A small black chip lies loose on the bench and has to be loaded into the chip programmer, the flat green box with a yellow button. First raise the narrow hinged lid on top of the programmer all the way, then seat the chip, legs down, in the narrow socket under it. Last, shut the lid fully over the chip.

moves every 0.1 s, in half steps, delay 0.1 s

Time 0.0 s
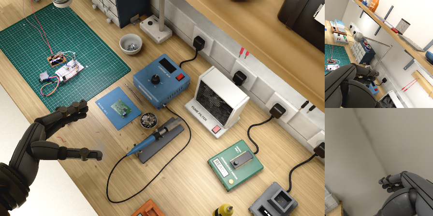C564 R549639130519525595598503480081t513490603i518589604m503590605r489590602e472569087 L476604291592520532537476410081t513510603i518411604m503411605r489410602e398551206

hold
R500504500 L500504500
R500516500e500516500 L500514500e500516500
R500530500e498532501 L500530500e499534498
R500542500e500542500 L500542500e500544500
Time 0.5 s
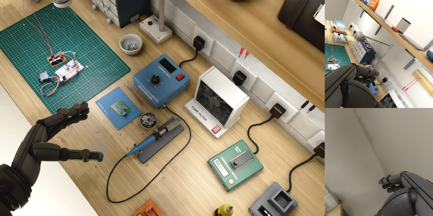C564 R549642130519525595598503480081t513490603i518589604m503590605r489590602e473570087 L476607291592520532537476410081t513510603i518411604m503411605r489410602e398552206

R500548500e504546500 L500550500e500542506
R500548500e504546500 L500550500e500542506
R500544500e502544499 L500546500e501542502
R498542501e502542499 L498544501e500542500
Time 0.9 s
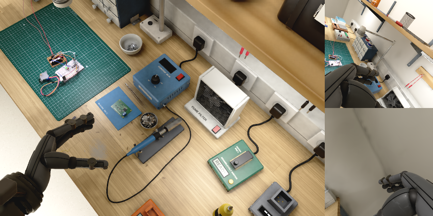C564 R549653130519525595598503480081t513490603i518589604m503590605r489590602e473580087 L476618291592520532537476410081t513510603i518411604m503411605r489410602e398562207

R498542501e500542500 L498542501e500542500
R500540500e500540500 L500538500e499542498
R500538500e500540500 L500538500e499540498
R500536500e497538499 L500536500e499540496
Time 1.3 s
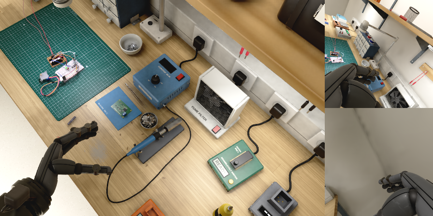C564 R549662130519525595598503480081t513490603i518589604m503590605r489590602e473589087 L476627291592520532537476410081t513510603i518411604m503411605r489410602e398571207

R500528500e491534499 L500528500e500540489
Re492518501 L500512500e500524489
hold
R498500501
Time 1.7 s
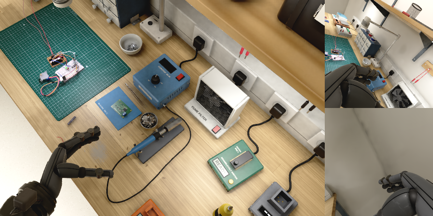C564 R549667130519525595598503480081t513490603i518589604m503590605r489590602e472596087 L476632291592520532537476410081t513510603i518411604m503411605r489410602e398579206

hold
R500502500 L500502500
hold
Lm500503500
Li498500500m500520498r500513501
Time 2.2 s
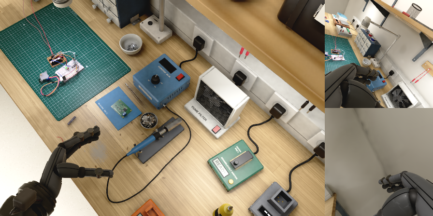C564 R549667130519525595598503480081t513490603i518589604m503590605r489590602e472596087 L476632291592520532537476410081t513510603i518411604m503411605r489410602e398579206

Li496500500m501543483r500537494
Li496500500m502547463r502553471
Li497500500m501529463r502540456
Lm501511477r502519464
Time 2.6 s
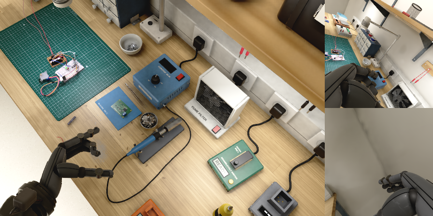C564 R549667130519525595598503480081t513490603i518589604m503590605r489590602e472596087 L476632291592520532537476410063t513510603i514411604m504459580r490458586e398579206

hold
Lm500501495r500501494
Lt500497501i500503501r500500496
L504504499497498499500t500488501i500511501
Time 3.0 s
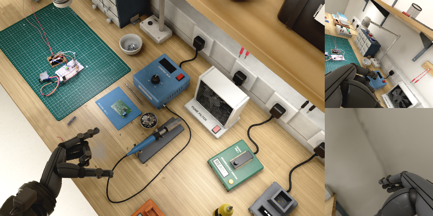C564 R549667130519525595598503480081t513490603i518589604m503590605r489590602e472596087 L476632291592520532537476410061t513510603i513411604m505463564r491467558e398579206

L509508501492496497500t500489501
L518514502484490493500t500487500i500513500
L529522502475484491500t500489500i500512500
L539532502467480487500t500488500i500513500
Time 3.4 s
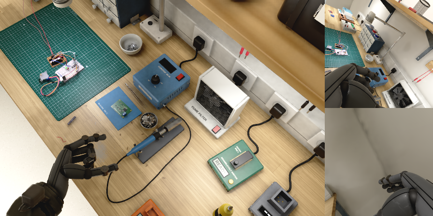C564 R549667130519525595598503480081t513490603i518589604m503590605r489590602e472596087 L479634291591520536540467415039t513497605i513426605m505463562r491467556e402578207

L546538503459476484500t500495500i500504500
L552542506456472481500t501483498i501516498m500500499r500499498
L553544505454470482500t500498500i500503500m500500501r500499500
L551542504454472482500t500498500m500500501
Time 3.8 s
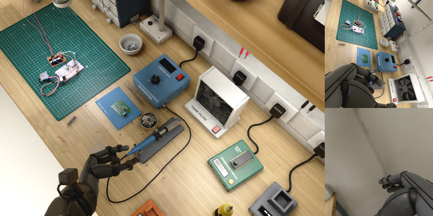C564 R549667130519525595598503480081t513490603i518589604m503590605r489590602e472596087 L489643293586521546548438438018t513483604i513440605m505463562r491466555e417574211

L548538503457474483500m500500501r500500501e560502526
L549536504459474482500e547506537
L551538504458472480500
L553540503456472481500
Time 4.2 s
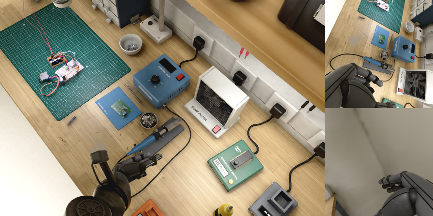C564 R549667130519525595598503480081t513490603i518589604m503590605r489590602e472596087 L500651294579526556547416472021t513484605i513437605m505463563r491466556e430575217

L553542503454472482500
L553542505452472482500
L553542505451470480500
L555542504453470480500
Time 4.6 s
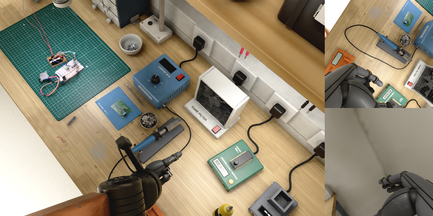C564 R549667130519525595598503480081t513490603i518589604m503590605r489590602e472596087 L512661296571536561536408513021t513484604i513437605m505463563r491466556e436579232

L554542507453470480500
L554540507454472482500
L554542507451472480500e521552569
L552542507451470480500e508562576
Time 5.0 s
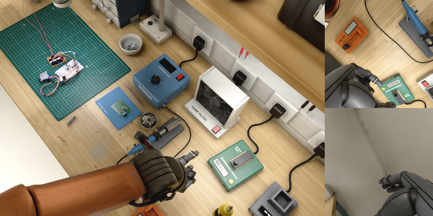C564 R549667130519525595598503480081t513490603i518589604m503590605r489590602e472596087 L524671297563548561516415551021t513484604i513437605m505463563r491466556e444587245

L550540508453470480500e504570576
L554540507453472480500e503578574
L552540507454472482500e502586570
L552540507454472482500e502594566
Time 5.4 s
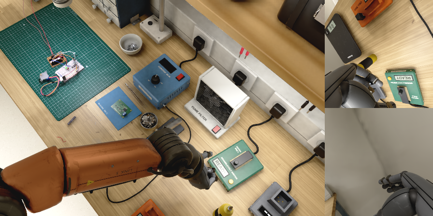C564 R549667130519525595598503480081t513490603i518589604m503590605r489590602e472596087 L536680298558560555490439578021t513484604i513437605m505463563r491466556e446603262

L553542509455472479500e504602559
L552542507455472479500e505608550
L550540508456472481500e507610540
L546536508459474484500e509604529
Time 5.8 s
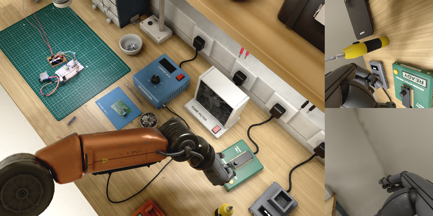C564 R549667130519525595598503480081t513490603i518589604m503590605r489590602e472596087 L547690300557569545464472589021t513484604i513437605m505463563r491466556e446625274

L537532507466478485500e511584517
L529524504474484489500e509562507
L520514501484490491500e506542504
L511508500491494495500e501526502
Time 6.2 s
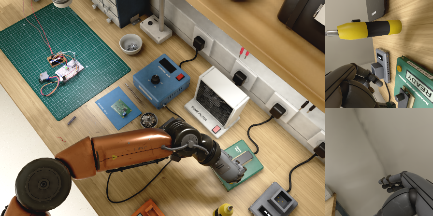C564 R549667130519525595598503480081t513490603i518589604m503590605r489590602e472596087 L555697301558573536450497586021t513484604i513437605m505463563r491466556e449644279

hold
hold
hold
hold
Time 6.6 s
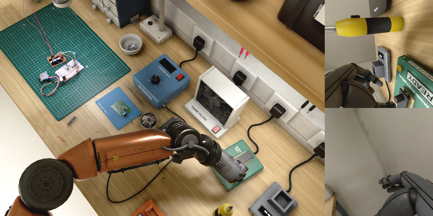C564 R549667130519525595598503480081t513490603i518589604m503590605r489590602e472596087 L556697301558573536448500585021t513484604i513437605m505463563r491466556e449647279

L497502503
L495506509500502500500
L498516512e503528501
L502526510t500498500e507540502
Re502500499 L506532509t500499500i500501500e508544499
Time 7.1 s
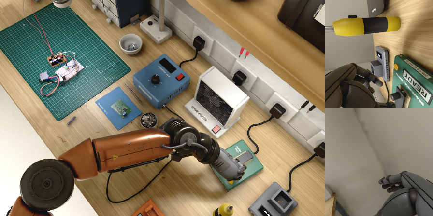C564 R549667130519525595598503480081t513490603i518589604m503590605r489590602e472596087 L555699303559573535449500586021t513484604i513437605m505463563r491466556e449650279

L505530507e507538497
L503524503t500491499i500508499m500500499r500500499e510526498
L503514501t499495500i499504500
L500506500t500499500
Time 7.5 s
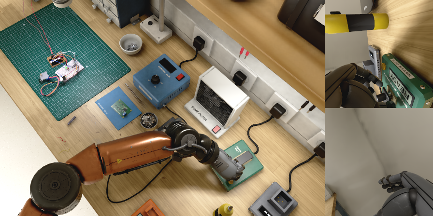C564 R549667130519525595598503480081t513490603i518589604m503590605r489590602e473596087 L556706304559573535449500586018t513482604i513439605m505463562r491466556e451658279

L499504498t501490498i501509498m500500499r500500499
L500504500t503476491i504523491m500500497r500500498
L502504499t503471488i504526488r500500498
Lt505463479i506534479m500500497r500500498
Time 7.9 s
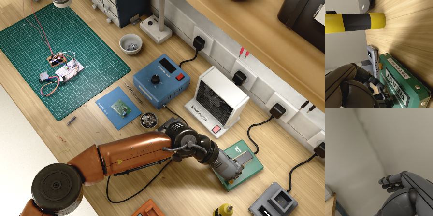C564 R549667130519525595598503480081t513490603i518589604m503590605r489590602e473596087 L556707304559573535449500586010t513477604i514446604m505463561r491466554e451659278

L499506498t505463479i505535479m500500497r500500498
Lr500500498
Lt505464480i505533480m500500497r500500498
Lt505468483i505529484r500500498
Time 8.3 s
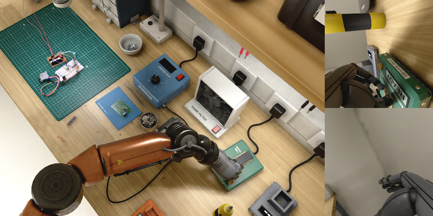C564 R549667130519525595598503480081t513490603i518589604m503590605r489590602e473596087 L556707304559573535449500586008t512475604i514446604m505463556r491466551e451659278

Lt504473487i504525488m500500498r500500498
Lt503477490i503521491m500499498r500499498
Lt503480492i503518493r500499498
Lt502483494i502515494r500499498
Lt502484494
Lt502482493i502517493m500500499r500499499
Lt503479492i503519492
L500500500t504476491i504521491
Lt504476490
hold
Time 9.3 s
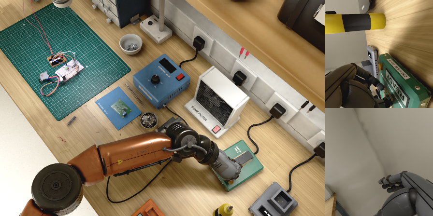C564 R549667130519525595598503480081t513490603i518589604m503590605r489590602e473596087 L556707304559573535449500586009t512476603i513446604m505462552r491464547e451659278

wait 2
Lt503480493i503517493m500500502r500501501
Lt502491498i502507498m500501506r500501504
L500496500t501501501i500499501m500502506r500502508
L498492501t501500501m500500507
L498482501t500501501i499498501m500500504
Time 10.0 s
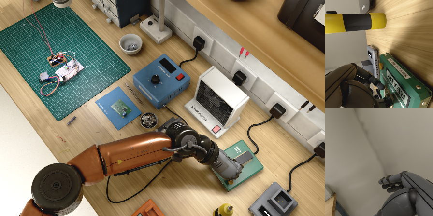C564 R549667130519525595598503480081t513490603i518589604m503590605r489590602e473596087 L556706304559573535449500586008t513476604i513446605m505464558r491466553e451659278

L501468502501502497500i499499501m500499504r500500502
L506460504502502495500m500500502
L509460507502500495500i500501500
L517464511503500497500
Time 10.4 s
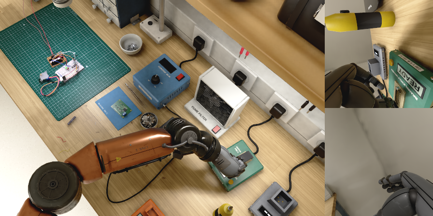C564 R549667130519525595598503480081t513490603i518589604m503590605r489590602e473596087 L557700305561571535449500586010t513477605i513444606m505464562r491466556e451656279

L525466514503500497500
L527472515502500495500
L531478518504500494500
L531484520
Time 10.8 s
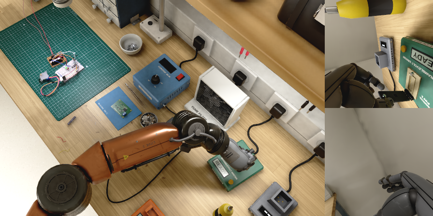C564 R549667130519525595598503480081t513490603i518589604m503590605r489590602e473596087 L562693308563569537449500586010t513477605i513445605m505464562r491466556e456654277

L530490516503498497500
L525496514
L517498511501500497500
L511498506501500497500
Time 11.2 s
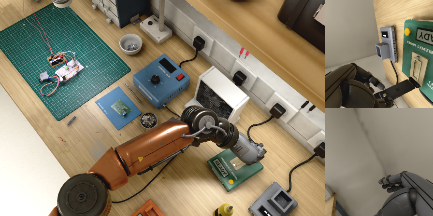C564 R549667130519525595598503480081t513490603i518589604m503590605r489590602e473596087 L569691312564567538449500586010t513477605i513445605m505464562r491466556e466655272

L508500503
hold
hold
hold
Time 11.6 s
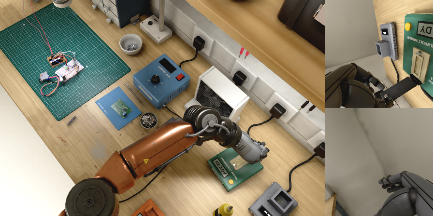C564 R549667130519525595598503480081t513490603i518589604m503590605r489590602e473596087 L570691312565566538449500586010t513477605i513445605m505464562r491466556e470656270

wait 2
Lt500502500i499496501
Lt500511502i499488502
Lt500523501i499481501
Lt500527499i499474498
Lt501521497i501479497
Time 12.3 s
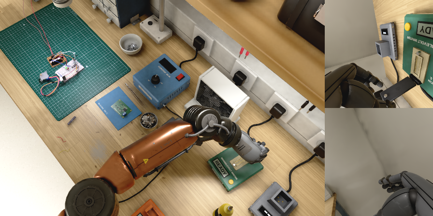C564 R549667130519525595598503480081t513490603i518589604m503590605r489590602e473596087 L570691312565566539449500586026t512487607i512434607m505464562r491466556e470656270

Lt500514497i501486497
Li501493498
Lt500504499
hold
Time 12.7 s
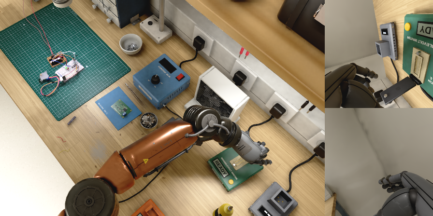C564 R549667130519525595598503480081t513490603i518589604m503590605r489590602e473596087 L570691312565566538449500586059t513509604i512412604m505464562r491466556e470656270

Lt500497501i500504501
L495498498t500491500i500513497
L490494495t500489496i500516490
L476488494t500488492i500514487
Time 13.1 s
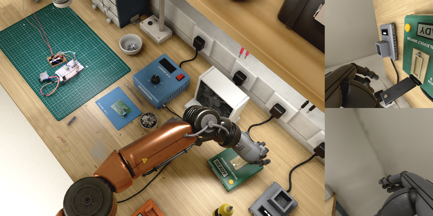C564 R549667130519525595598503480081t513490603i518589604m503590605r489590602e473596087 L569691312565566539449500586049t513504604i512421603m505464562r491466556e469656271

L462482496498498501500t500488487i500510490
L442476499497496503500t500489490i501510496
L428470503495496504500t501489493i502510499
L414464510492494507500t501490498i501512500
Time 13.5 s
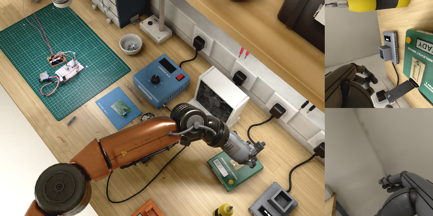C564 R549667130519525595598503480081t513490603i518589604m503590605r489590602e473596087 L559687311563568539447500585027t513489592i513436592m505464562r491466556e456652277

L406460518490494508500t501488499i500505500
L404462523490494508500t501491500i501505500e421476512
L404468525491492510500
L403474525493492509500t500502500
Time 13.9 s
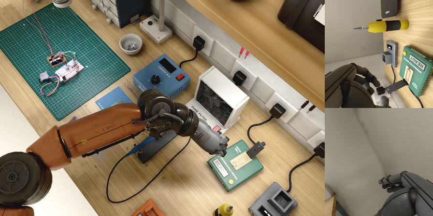C564 R549667130519525595598503480081t513490603i518589604m503590605r489590602e473596087 L539679315556574537442502582010t514477591i515445592m505464562r491466556e437644281

L402480524492492507500t499504499i500504499m500500498r500500498
L400488524492492507500t500499500i499500500m500499500r500501500
L400494524493492509500t500499500i500501500r500501500e433500494
L399498527493492509500i500499500m500500501r500500501e434508491
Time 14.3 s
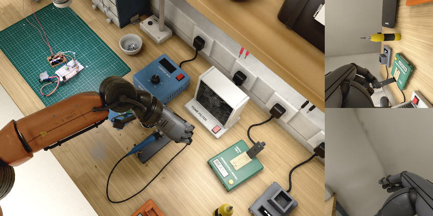C564 R549667130519525595598503480081t513490603i518589604m503590605r489590602e473596087 L516676320549579537437503578010t514478591i515447591m505463562r491466555e421639280

L397500528492492507500i500501500e441504491
L398498525493492509500t500497499i500503499m500500498r500499498e441508487
L400500524493492509500t500499500i500501500m500500501r500499500
L400500524492492507500t501498500i500499500m500500501r500500501
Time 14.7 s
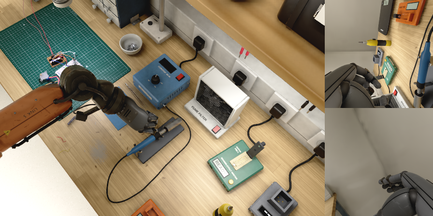C564 R549667130519525595598503480081t513490603i518589604m503590605r489590602e473596087 L494676326541584535432503573008t514476590i515448591m505463561r491466555e407641278

L398502525493492509500r500500501e456510485
L403510525493492509500e463516489
L406520524491490510500e467512487
L412534522491490510500e476508492
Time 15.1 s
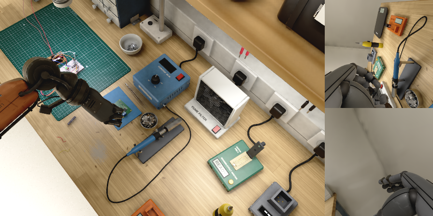C564 R549667130519525595598503480081t513490603i518589604m503590605r489590602e473596087 L471677331534588533427502569007t515475590i515447591m505463563r491466556e397643275

L416548522491492510500e483518496
L422560520489492511500e488530498
L426570518489492511500
L427572518489492511500
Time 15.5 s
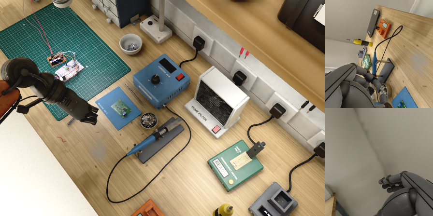C564 R549667130519525595598503480081t513490603i518589604m503590605r489590602e473596087 L453689335525593527423502563007t515475590i515447591m505463563r491466555e392647273

L430570519489492511500
L439562515491492510500
L451550513493494509500
L465534509496496506500
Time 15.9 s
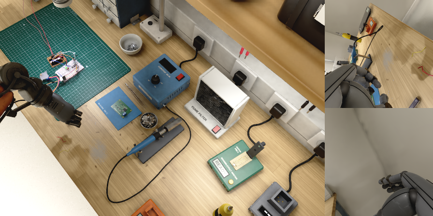C564 R549667130519525595598503480081t513490603i518589604m503590605r489590602e473596087 L438704339516596521419501559007t515475590i515447591m505463563r491466555e393653274

L477522507497498503500
L488510503
hold
hold
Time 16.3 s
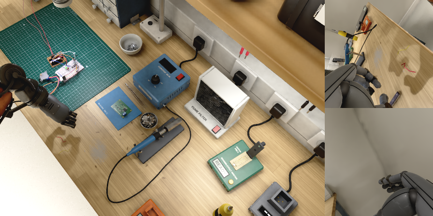C564 R549667130519525595598503480081t513490603i518589604m503590605r489590602e473596087 L434708340514597519418500558007t515475590i515447591m505463563r491466555e395656275

L501508504
L501518508
L502528510
L503532512
L502530510
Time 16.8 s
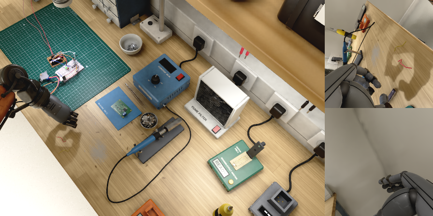C564 R549667130519525595598503480081t513490603i518589604m503590605r489590602e473596087 L434711341514597520418500558007t515475590i515447591m505463563r491466555e398658276

L502522506
L501512502
L498506501
hold
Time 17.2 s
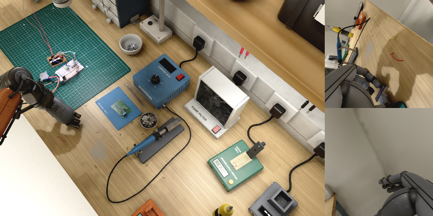C564 R549667130519525595598503480081t513490603i518589604m503590605r489590602e473596087 L434716343514597520418500558007t515475590i515447591m505463563r491466555e402661277

hold
Lt500500501i500499501
Lt499501501
Lt499496501i500504501
L500504500t500496500
Li500505500
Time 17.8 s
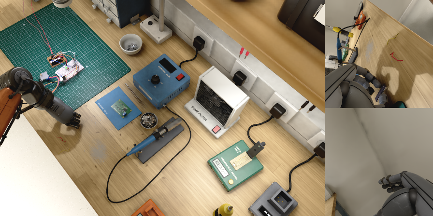C564 R549667130519525595598503480081t513490603i518589604m503590605r489590602e473596087 L434716343514597520418500558005t514473591i515448591m505463563r491466555e403661277

Lt500497500i500505500
Lt500498500
Lt500498500i500504501
Lt500501499i500501499m500500499
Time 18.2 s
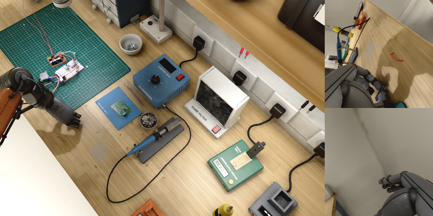C564 R549667130519525595598503480081t513490603i518589604m503590605r489590602e473596087 L435716343514597520418500558000t514470590i515452591m505463563r491466555e402661277

Lt501499498i501502498m500500497r500500498
hold
L498498501t501497499i501503500m500500497r500500498
L498494501i500503500m500500497r500500498
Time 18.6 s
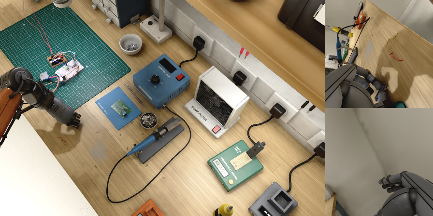C564 R549667130519525595598503480081t513490603i518589604m503590605r489590602e473596087 L434717343514597520418500558000t515470589i516453590m505463560r491466554e403662277

L498488501i500502500r500500498
L500484500t500499500m500500497r500500498
L500486500m500500499r500500498
L500490500
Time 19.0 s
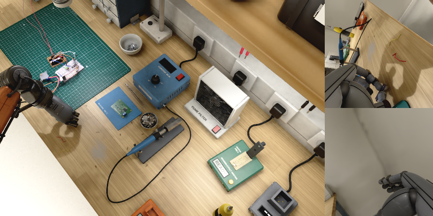C564 R549667130519525595598503480081t513490603i518589604m503590605r489590602e473596087 L434714343514597520418500558000t515470590i516453591m505463557r491466551e402660277

Lt500498500
hold
hold
L507492497502502499500
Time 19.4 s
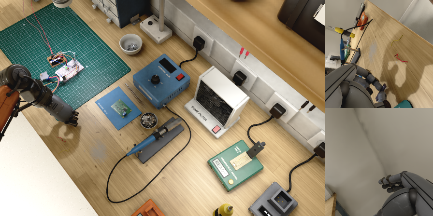C564 R549667130519525595598503480081t513490603i518589604m503590605r489590602e473596087 L434713343514597520418500558000t515470590i516453591m505463557r491466550e402660277

L515482494
L525468492503502497500
L537454490507504495500
L548438485509506494500
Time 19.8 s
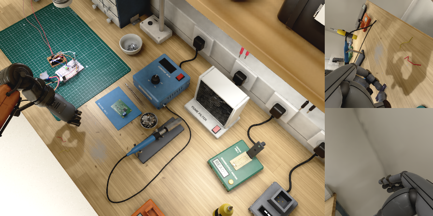C564 R549667130519525595598503480081t513490603i518589604m503590605r489590602e473596087 L439708342516596522419500559000t515470590i516453591m505463557r491466550e399658276

L558428479510508492500
L565422479511508489500
L565420479511508489500
L567424478509508490500
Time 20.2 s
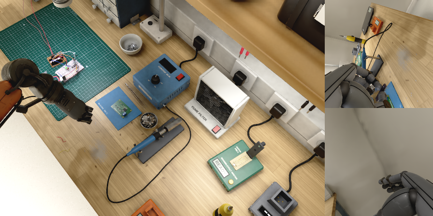C564 R549667130519525595598503480081t513490603i518589604m503590605r489590602e473596087 L452693338523593528423500564000t515470591i516453591m505463557r491466550e395650275

L569430479510508492500
L575442477508508493500
L583456476506508493500e524488508
L589472474504508494500e533498513
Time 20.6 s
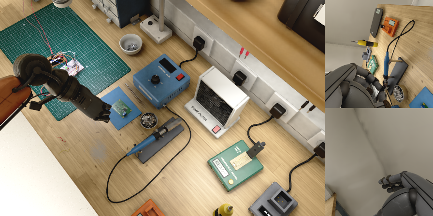C564 R549667130519525595598503480081t513490603i518589604m503590605r489590602e473596087 L468679333530590532427500568000t515470591i516453591m505463557r491466550e396643275

L594486472502508495500
L599494472502506495500
L599500472503506497500
L600500469503508497500
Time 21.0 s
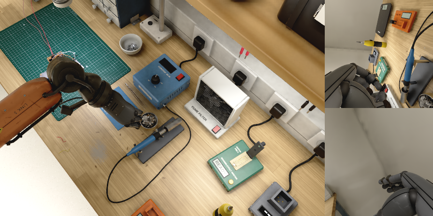C564 R549667130519525595598503480081t513490603i518589604m503590605r489590602e473596087 L490676327535588533431501572000t515470591i516453591m505463557r491466550e405642278

L600500469502508495500
L600500469503508497500
L600500469501508497500
L598506470503508497500
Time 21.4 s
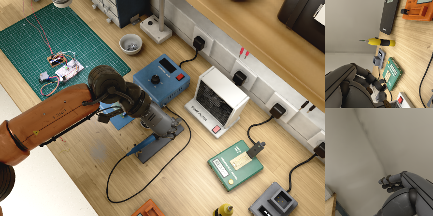C564 R549667130519525595598503480081t513490603i518589604m503590605r489590602e473596087 L512676321539586532435501576000t515470591i516453591m505463557r491466550e418643281

L596514471502508495500
L592524472504508494500
L590536473504506494500
L587546475505506496500
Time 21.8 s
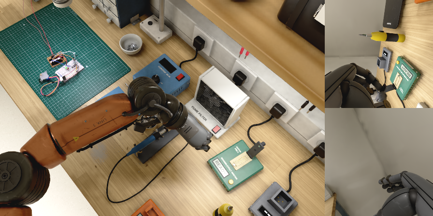C564 R549667130519525595598503480081t513490603i518589604m503590605r489590602e473596087 L533680315544584531440501580000t515470591i516453591m505463557r491466550e435646281

L582556474506508493500
L579560476506508493500
L576560479506506493500
L566556483505506496500
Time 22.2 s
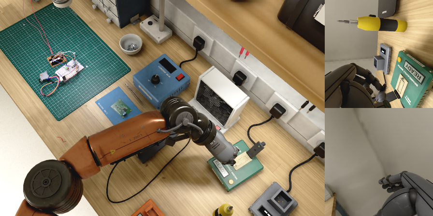C564 R549667130519525595598503480081t513490603i518589604m503590605r489590602e473596087 L551692309549581532445501583000t515470591i516453591m505463557r491466550e450654279

L552552486503504497500
L536542492503502497500
L523532498
L512520502
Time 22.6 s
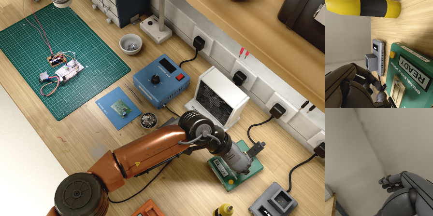C564 R549667130519525595598503480081t513490603i518589604m503590605r489590602e473596087 L562703307552579532447500585000t515470591i516453591m505463557r491466550e463661274

L505512502
hold
hold
hold
hold
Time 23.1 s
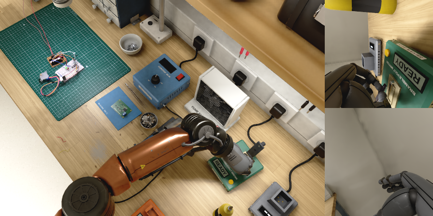C564 R549667130519525595598503480081t513490603i518589604m503590605r489590602e473596087 L563705307552579532447500585000t515470591i516453591m505463557r491466550e467663272

hold
L498498501
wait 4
L498500501
L497502503502498499500
L497504503501496497500
L496504501
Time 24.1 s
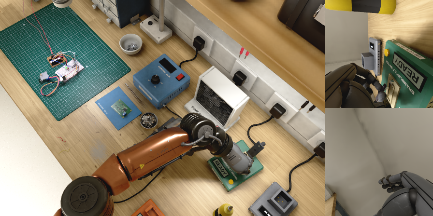C564 R549667130519525595598503480081t513490603i518589604m503590605r489590602e473596087 L563705308552579533447500584000t515470591i516453591m505463557r491466550e466663272

L498504501
L500504500502500499500
L500504500
L500504500
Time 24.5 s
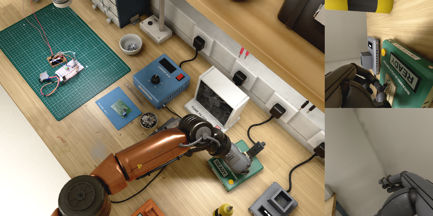C564 R549667130519525595598503480081t513490603i518589604m503590605r489590602e473596087 L563706308553578534446500584000t515470591i516453591m505463557r491466550e464664273

L500502500
hold
hold
Li500501500
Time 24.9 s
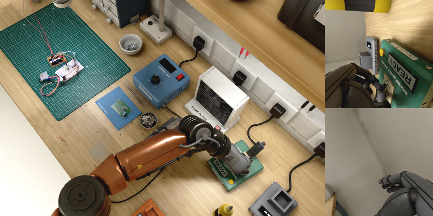C564 R549667130519525595598503480081t513490603i518589604m503590605r489590602e473596087 L563707308553578534446500584000t515470590i516453591m505463557r491466550e464664273

Lt500499500
Lt500501500i500499500
Lt500504500i500497500
Lt500505500i500496500
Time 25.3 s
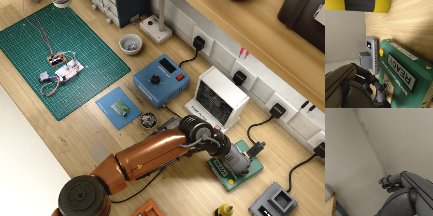C564 R549667130519525595598503480081t513490603i518589604m503590605r489590602e473596087 L563707308553578534446500584000t515471591i516453592m505463557r491466550e464664273

hold
Lt500501500i499497500m500500503r500500502
L500500500m500500504r500500504
L500498500i499498500m500500504
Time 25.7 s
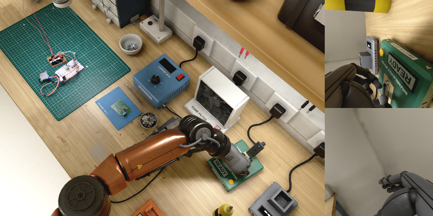C564 R549667130519525595598503480081t513490603i518589604m503590605r489590602e473596087 L563707308553578534446500584006t515475591i516449592m505463557r491466551e464664273

L500490500m500500503r500500503
L497480499
L497468497
L497460497
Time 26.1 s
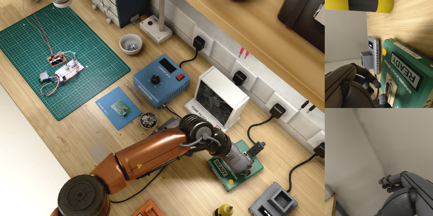C564 R549667130519525595598503480081t513490603i518589604m503590605r489590602e473596087 L563705308553578534446500584007t515474591i515447592m505464562r491466555e464663273

L497464499
L497476499
L498486501
hold
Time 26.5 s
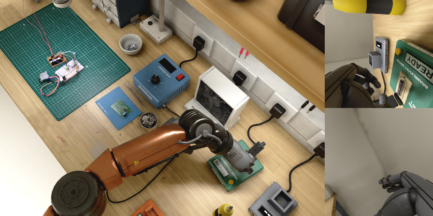C564 R549667130519525595598503480081t513490603i518589604m503590605r489590602e473596087 L562698308553578535446500584007t515474591i515446592m505464562r491466555e462659274

hold
L499500498
hold
hold
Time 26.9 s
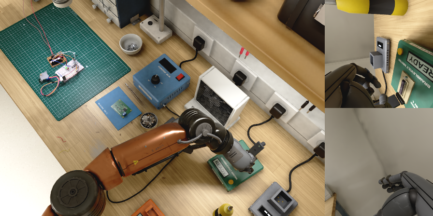C564 R549667130519525595598503480081t513490603i518589604m503590605r489590602e473596087 L562697308553578534446500584007t515474591i515446592m505464562r491466555e462659274

hold
L500500500t500503504i499496505
Lt500512511i498486512
Lt499525513i497473512
Lt500530509i499473507
Lt499523502i500480500
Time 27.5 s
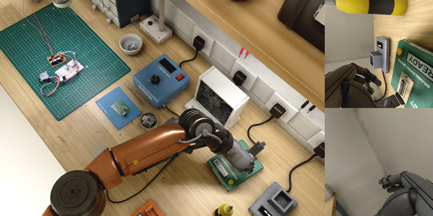C564 R549667130519525595598503480081t513490603i518589604m503590605r489590602e473596087 L562698308553578534446500584026t514486601i512431604m505464562r491466555e462659274

Lt499512499i501491498
Lt499506499
hold
Lt499494501i500504501
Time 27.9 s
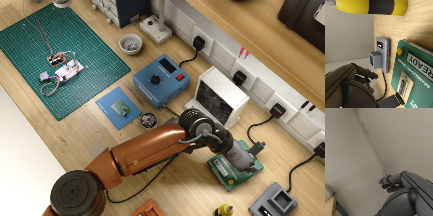C564 R549667130519525595598503480081t513490603i518589604m503590605r489590602e473596087 L562698308553578534446500584059t513510603i512414605m505464562r491466555e462659274

L500498500t499489501i500512500
L501498502503500497500t500485501
L503496503505500491500t500488500i500507499
L506494504506500489500t500489500i500508500
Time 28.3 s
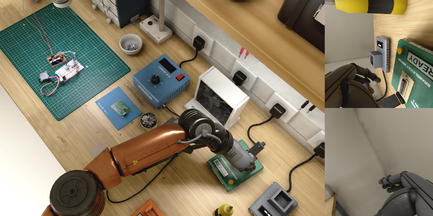C564 R549667130519525595598503480081t513490603i518589604m503590605r489590602e473596087 L562697308554576536446500584040t513498605i513427605m505464562r491466555e462659275

L509492505508502486500t500488500i500510500
L509492505509502486500t500497500i500504500
L507494506509502486500t500499500i500502500
L507494506509502486500t500498500i500503500
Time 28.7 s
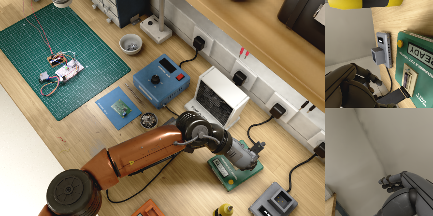C564 R549667130519525595598503480081t513490603i518589604m503590605r489590602e473596087 L564696309562568539447500585027t513488605i513434606m505464562r491466555e459661275

L509494507509502484500
L509492505509502484500t500496500
L507494506509500486500t500496499i500505499
L507494508508500488500t500498500i500501500
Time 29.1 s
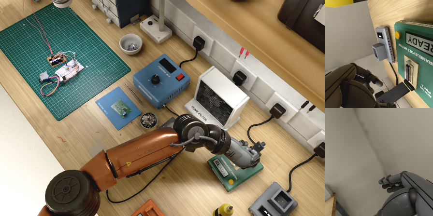C564 R549667130519525595598503480081t513490603i518589604m503590605r489590602e473596087 L567694311570557543448500585022t513485605i513437606m505464562r491466555e458665276

L512496508506502489500i500499500
L514498508505502491500t500501500
L514502509
L517502511
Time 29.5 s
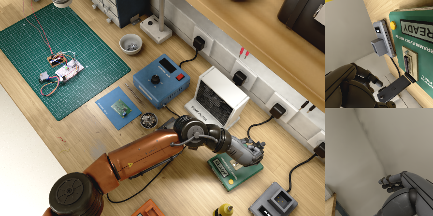C564 R549667130519525595598503480081t513490603i518589604m503590605r489590602e473596087 L569693313574550544449500586021t513484604i513437605m505464562r491466555e459667275

L516504509
L516504507
L511502506
L508500503
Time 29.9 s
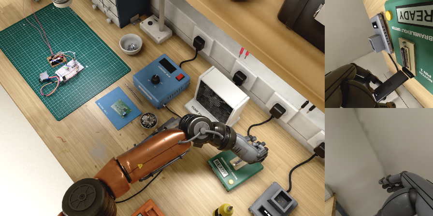C564 R549667130519525595598503480081t513490603i518589604m503590605r489590602e473596087 L573694315574550544449500586022t513484604i513437605m505464562r491466555e466667271

hold
hold
Lt500495500i500505500
hold
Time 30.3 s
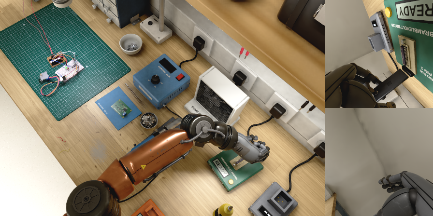C564 R549667130519525595598503480081t513490603i518589604m503590605r489590602e473596087 L574694315574550544449500586021t513484604i513437605m505464562r491466555e469666270

Lt500495500i500505500
Lt500496500i500505500
Lt500496500
Lt500499500
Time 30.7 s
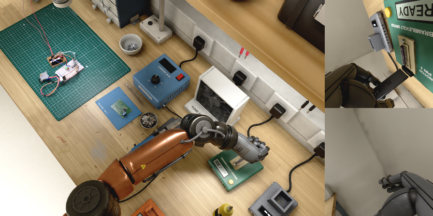C564 R549667130519525595598503480081t513490603i518589604m503590605r489590602e473596087 L574694315574550544449500586012t513478604i513444606m505464562r491466555e469666270

Lt500494499i501507498m500500499r500500499
Lt500499500i500502500m500500501r500501500
Lt500496499i501505499m500500499r500500499
L495496498499500503500t499501501i499497501m500500501r500500501
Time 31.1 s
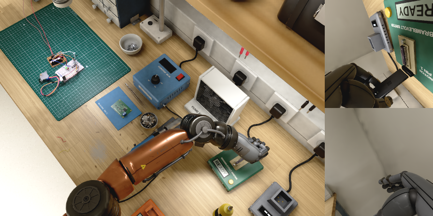C564 R549667130519525595598503480081t513490603i518589604m503590605r489590602e473596087 L574694315574550544449500586007t513475604i513448605m505464562r491466555e469666270

L490494495496500506500
L479490489491500514500
L471488481487500520500t500501500i500499500
L464494480486500525500
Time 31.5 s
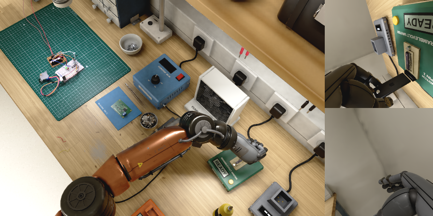C564 R549667130519525595598503480081t513490603i518589604m503590605r489590602e473596087 L570693313570558542448500586009t512476605i512445606m505464562r491466556e466664272

L463504478485500527500
L464514480483500528500
L467522483483500528500
L474526484484502526500
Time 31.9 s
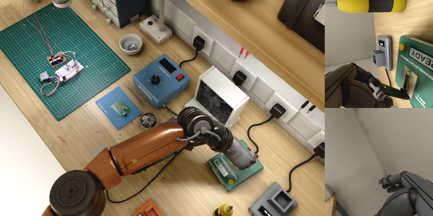C564 R549667130519525595598503480081t513490603i518589604m503590605r489590602e473596087 L562696308556576534448500585009t512476605i513445605m505464563r491466556e462659274

L482528488485502521500t500498500i500501500
L490526491489500517500t500499500
L494520496495500510500t500498500i500501500
L497516497498500505500t500499500i500501500
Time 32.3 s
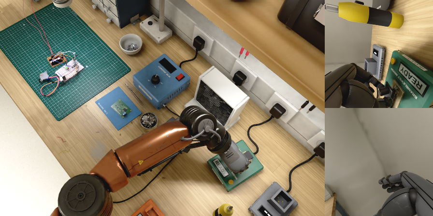C564 R549667130519525595598503480081t513490603i518589604m503590605r489590602e473596087 L558702306544586526448500586008t512475605i513446605m505464562r491466556e466659272

L497514499497500503500i500501500
L497512499
L498512501499500503500t501499500i500502500
L498508501
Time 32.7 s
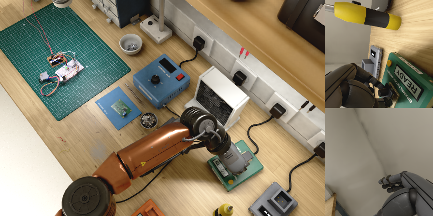C564 R549667130519525595598503480081t513490603i518589604m503590605r489590602e473596087 L558704306542587525448501586008t511475605i513446606m505464562r491466556e468660271

Lt502499500
Li500503499
hold
Lt503499499i501502499
L498502501i500501499
L497496499t503502500i500498500
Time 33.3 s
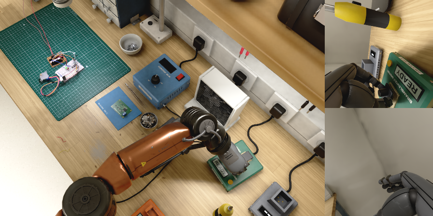C564 R549667130519525595598503480081t513490603i518589604m503590605r489590602e473596087 L558704305542587525448501586008t512475605i513447605m505464563r491466556e468660271

L493484498t503502500i500497500
L487468494t502506500i500494500
L478452487t500506500i500494500
L466444479t499505500i500495500
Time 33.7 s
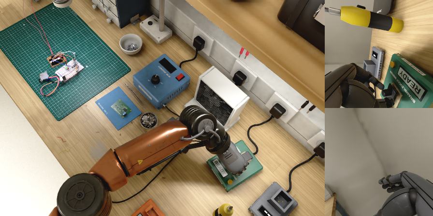C564 R549667130519525595598503480081t513490603i518589604m503590605r489590602e473596087 L556701305541587525448500586012t514478604i513444605m505464563r491466556e464658273

L453440473501500497500t498505500i500494500
L444440468t499505500e411468526
L444442468t499505500i500495500
L454452471t500505500i500496500
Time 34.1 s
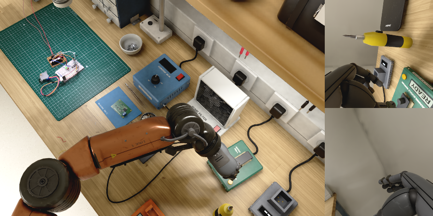C564 R549667130518525595598503480081t513490603i518589604m503590605r489590602e473596087 L546688299542587526448500585022t513484604i513437605m505464563r491466556e447650280

L468466478t500503500
L478478487
L489488494
L497496497
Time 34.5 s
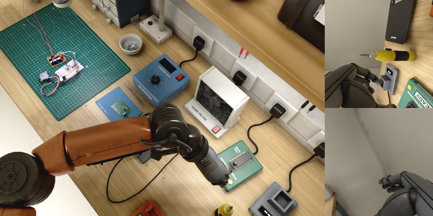C564 R549667130519525595598503480081t513490603i518589604m503590605r489590602e473596087 L539680294542587526448500585028t513488604i513433605m505464563r491466556e437645281

hold
hold
hold
hold
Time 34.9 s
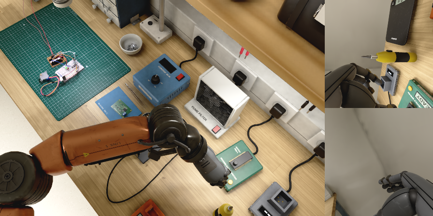C564 R549667130519525595598503480081t513490603i518589604m503590605r489590602e473596087 L538680294542587526448500586028t513489604i513433605m505464563r491466556e437644281

hold
hold
hold
hold
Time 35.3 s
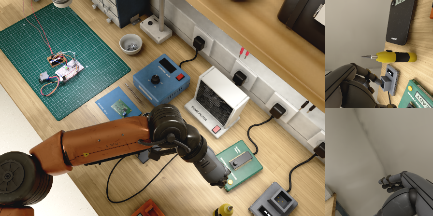C564 R549667130519525595598503480081t513490603i518589604m503590605r489590602e473596087 L538680294542587526448500586028t513489604i513433605m505464563r491466556e437644281

done
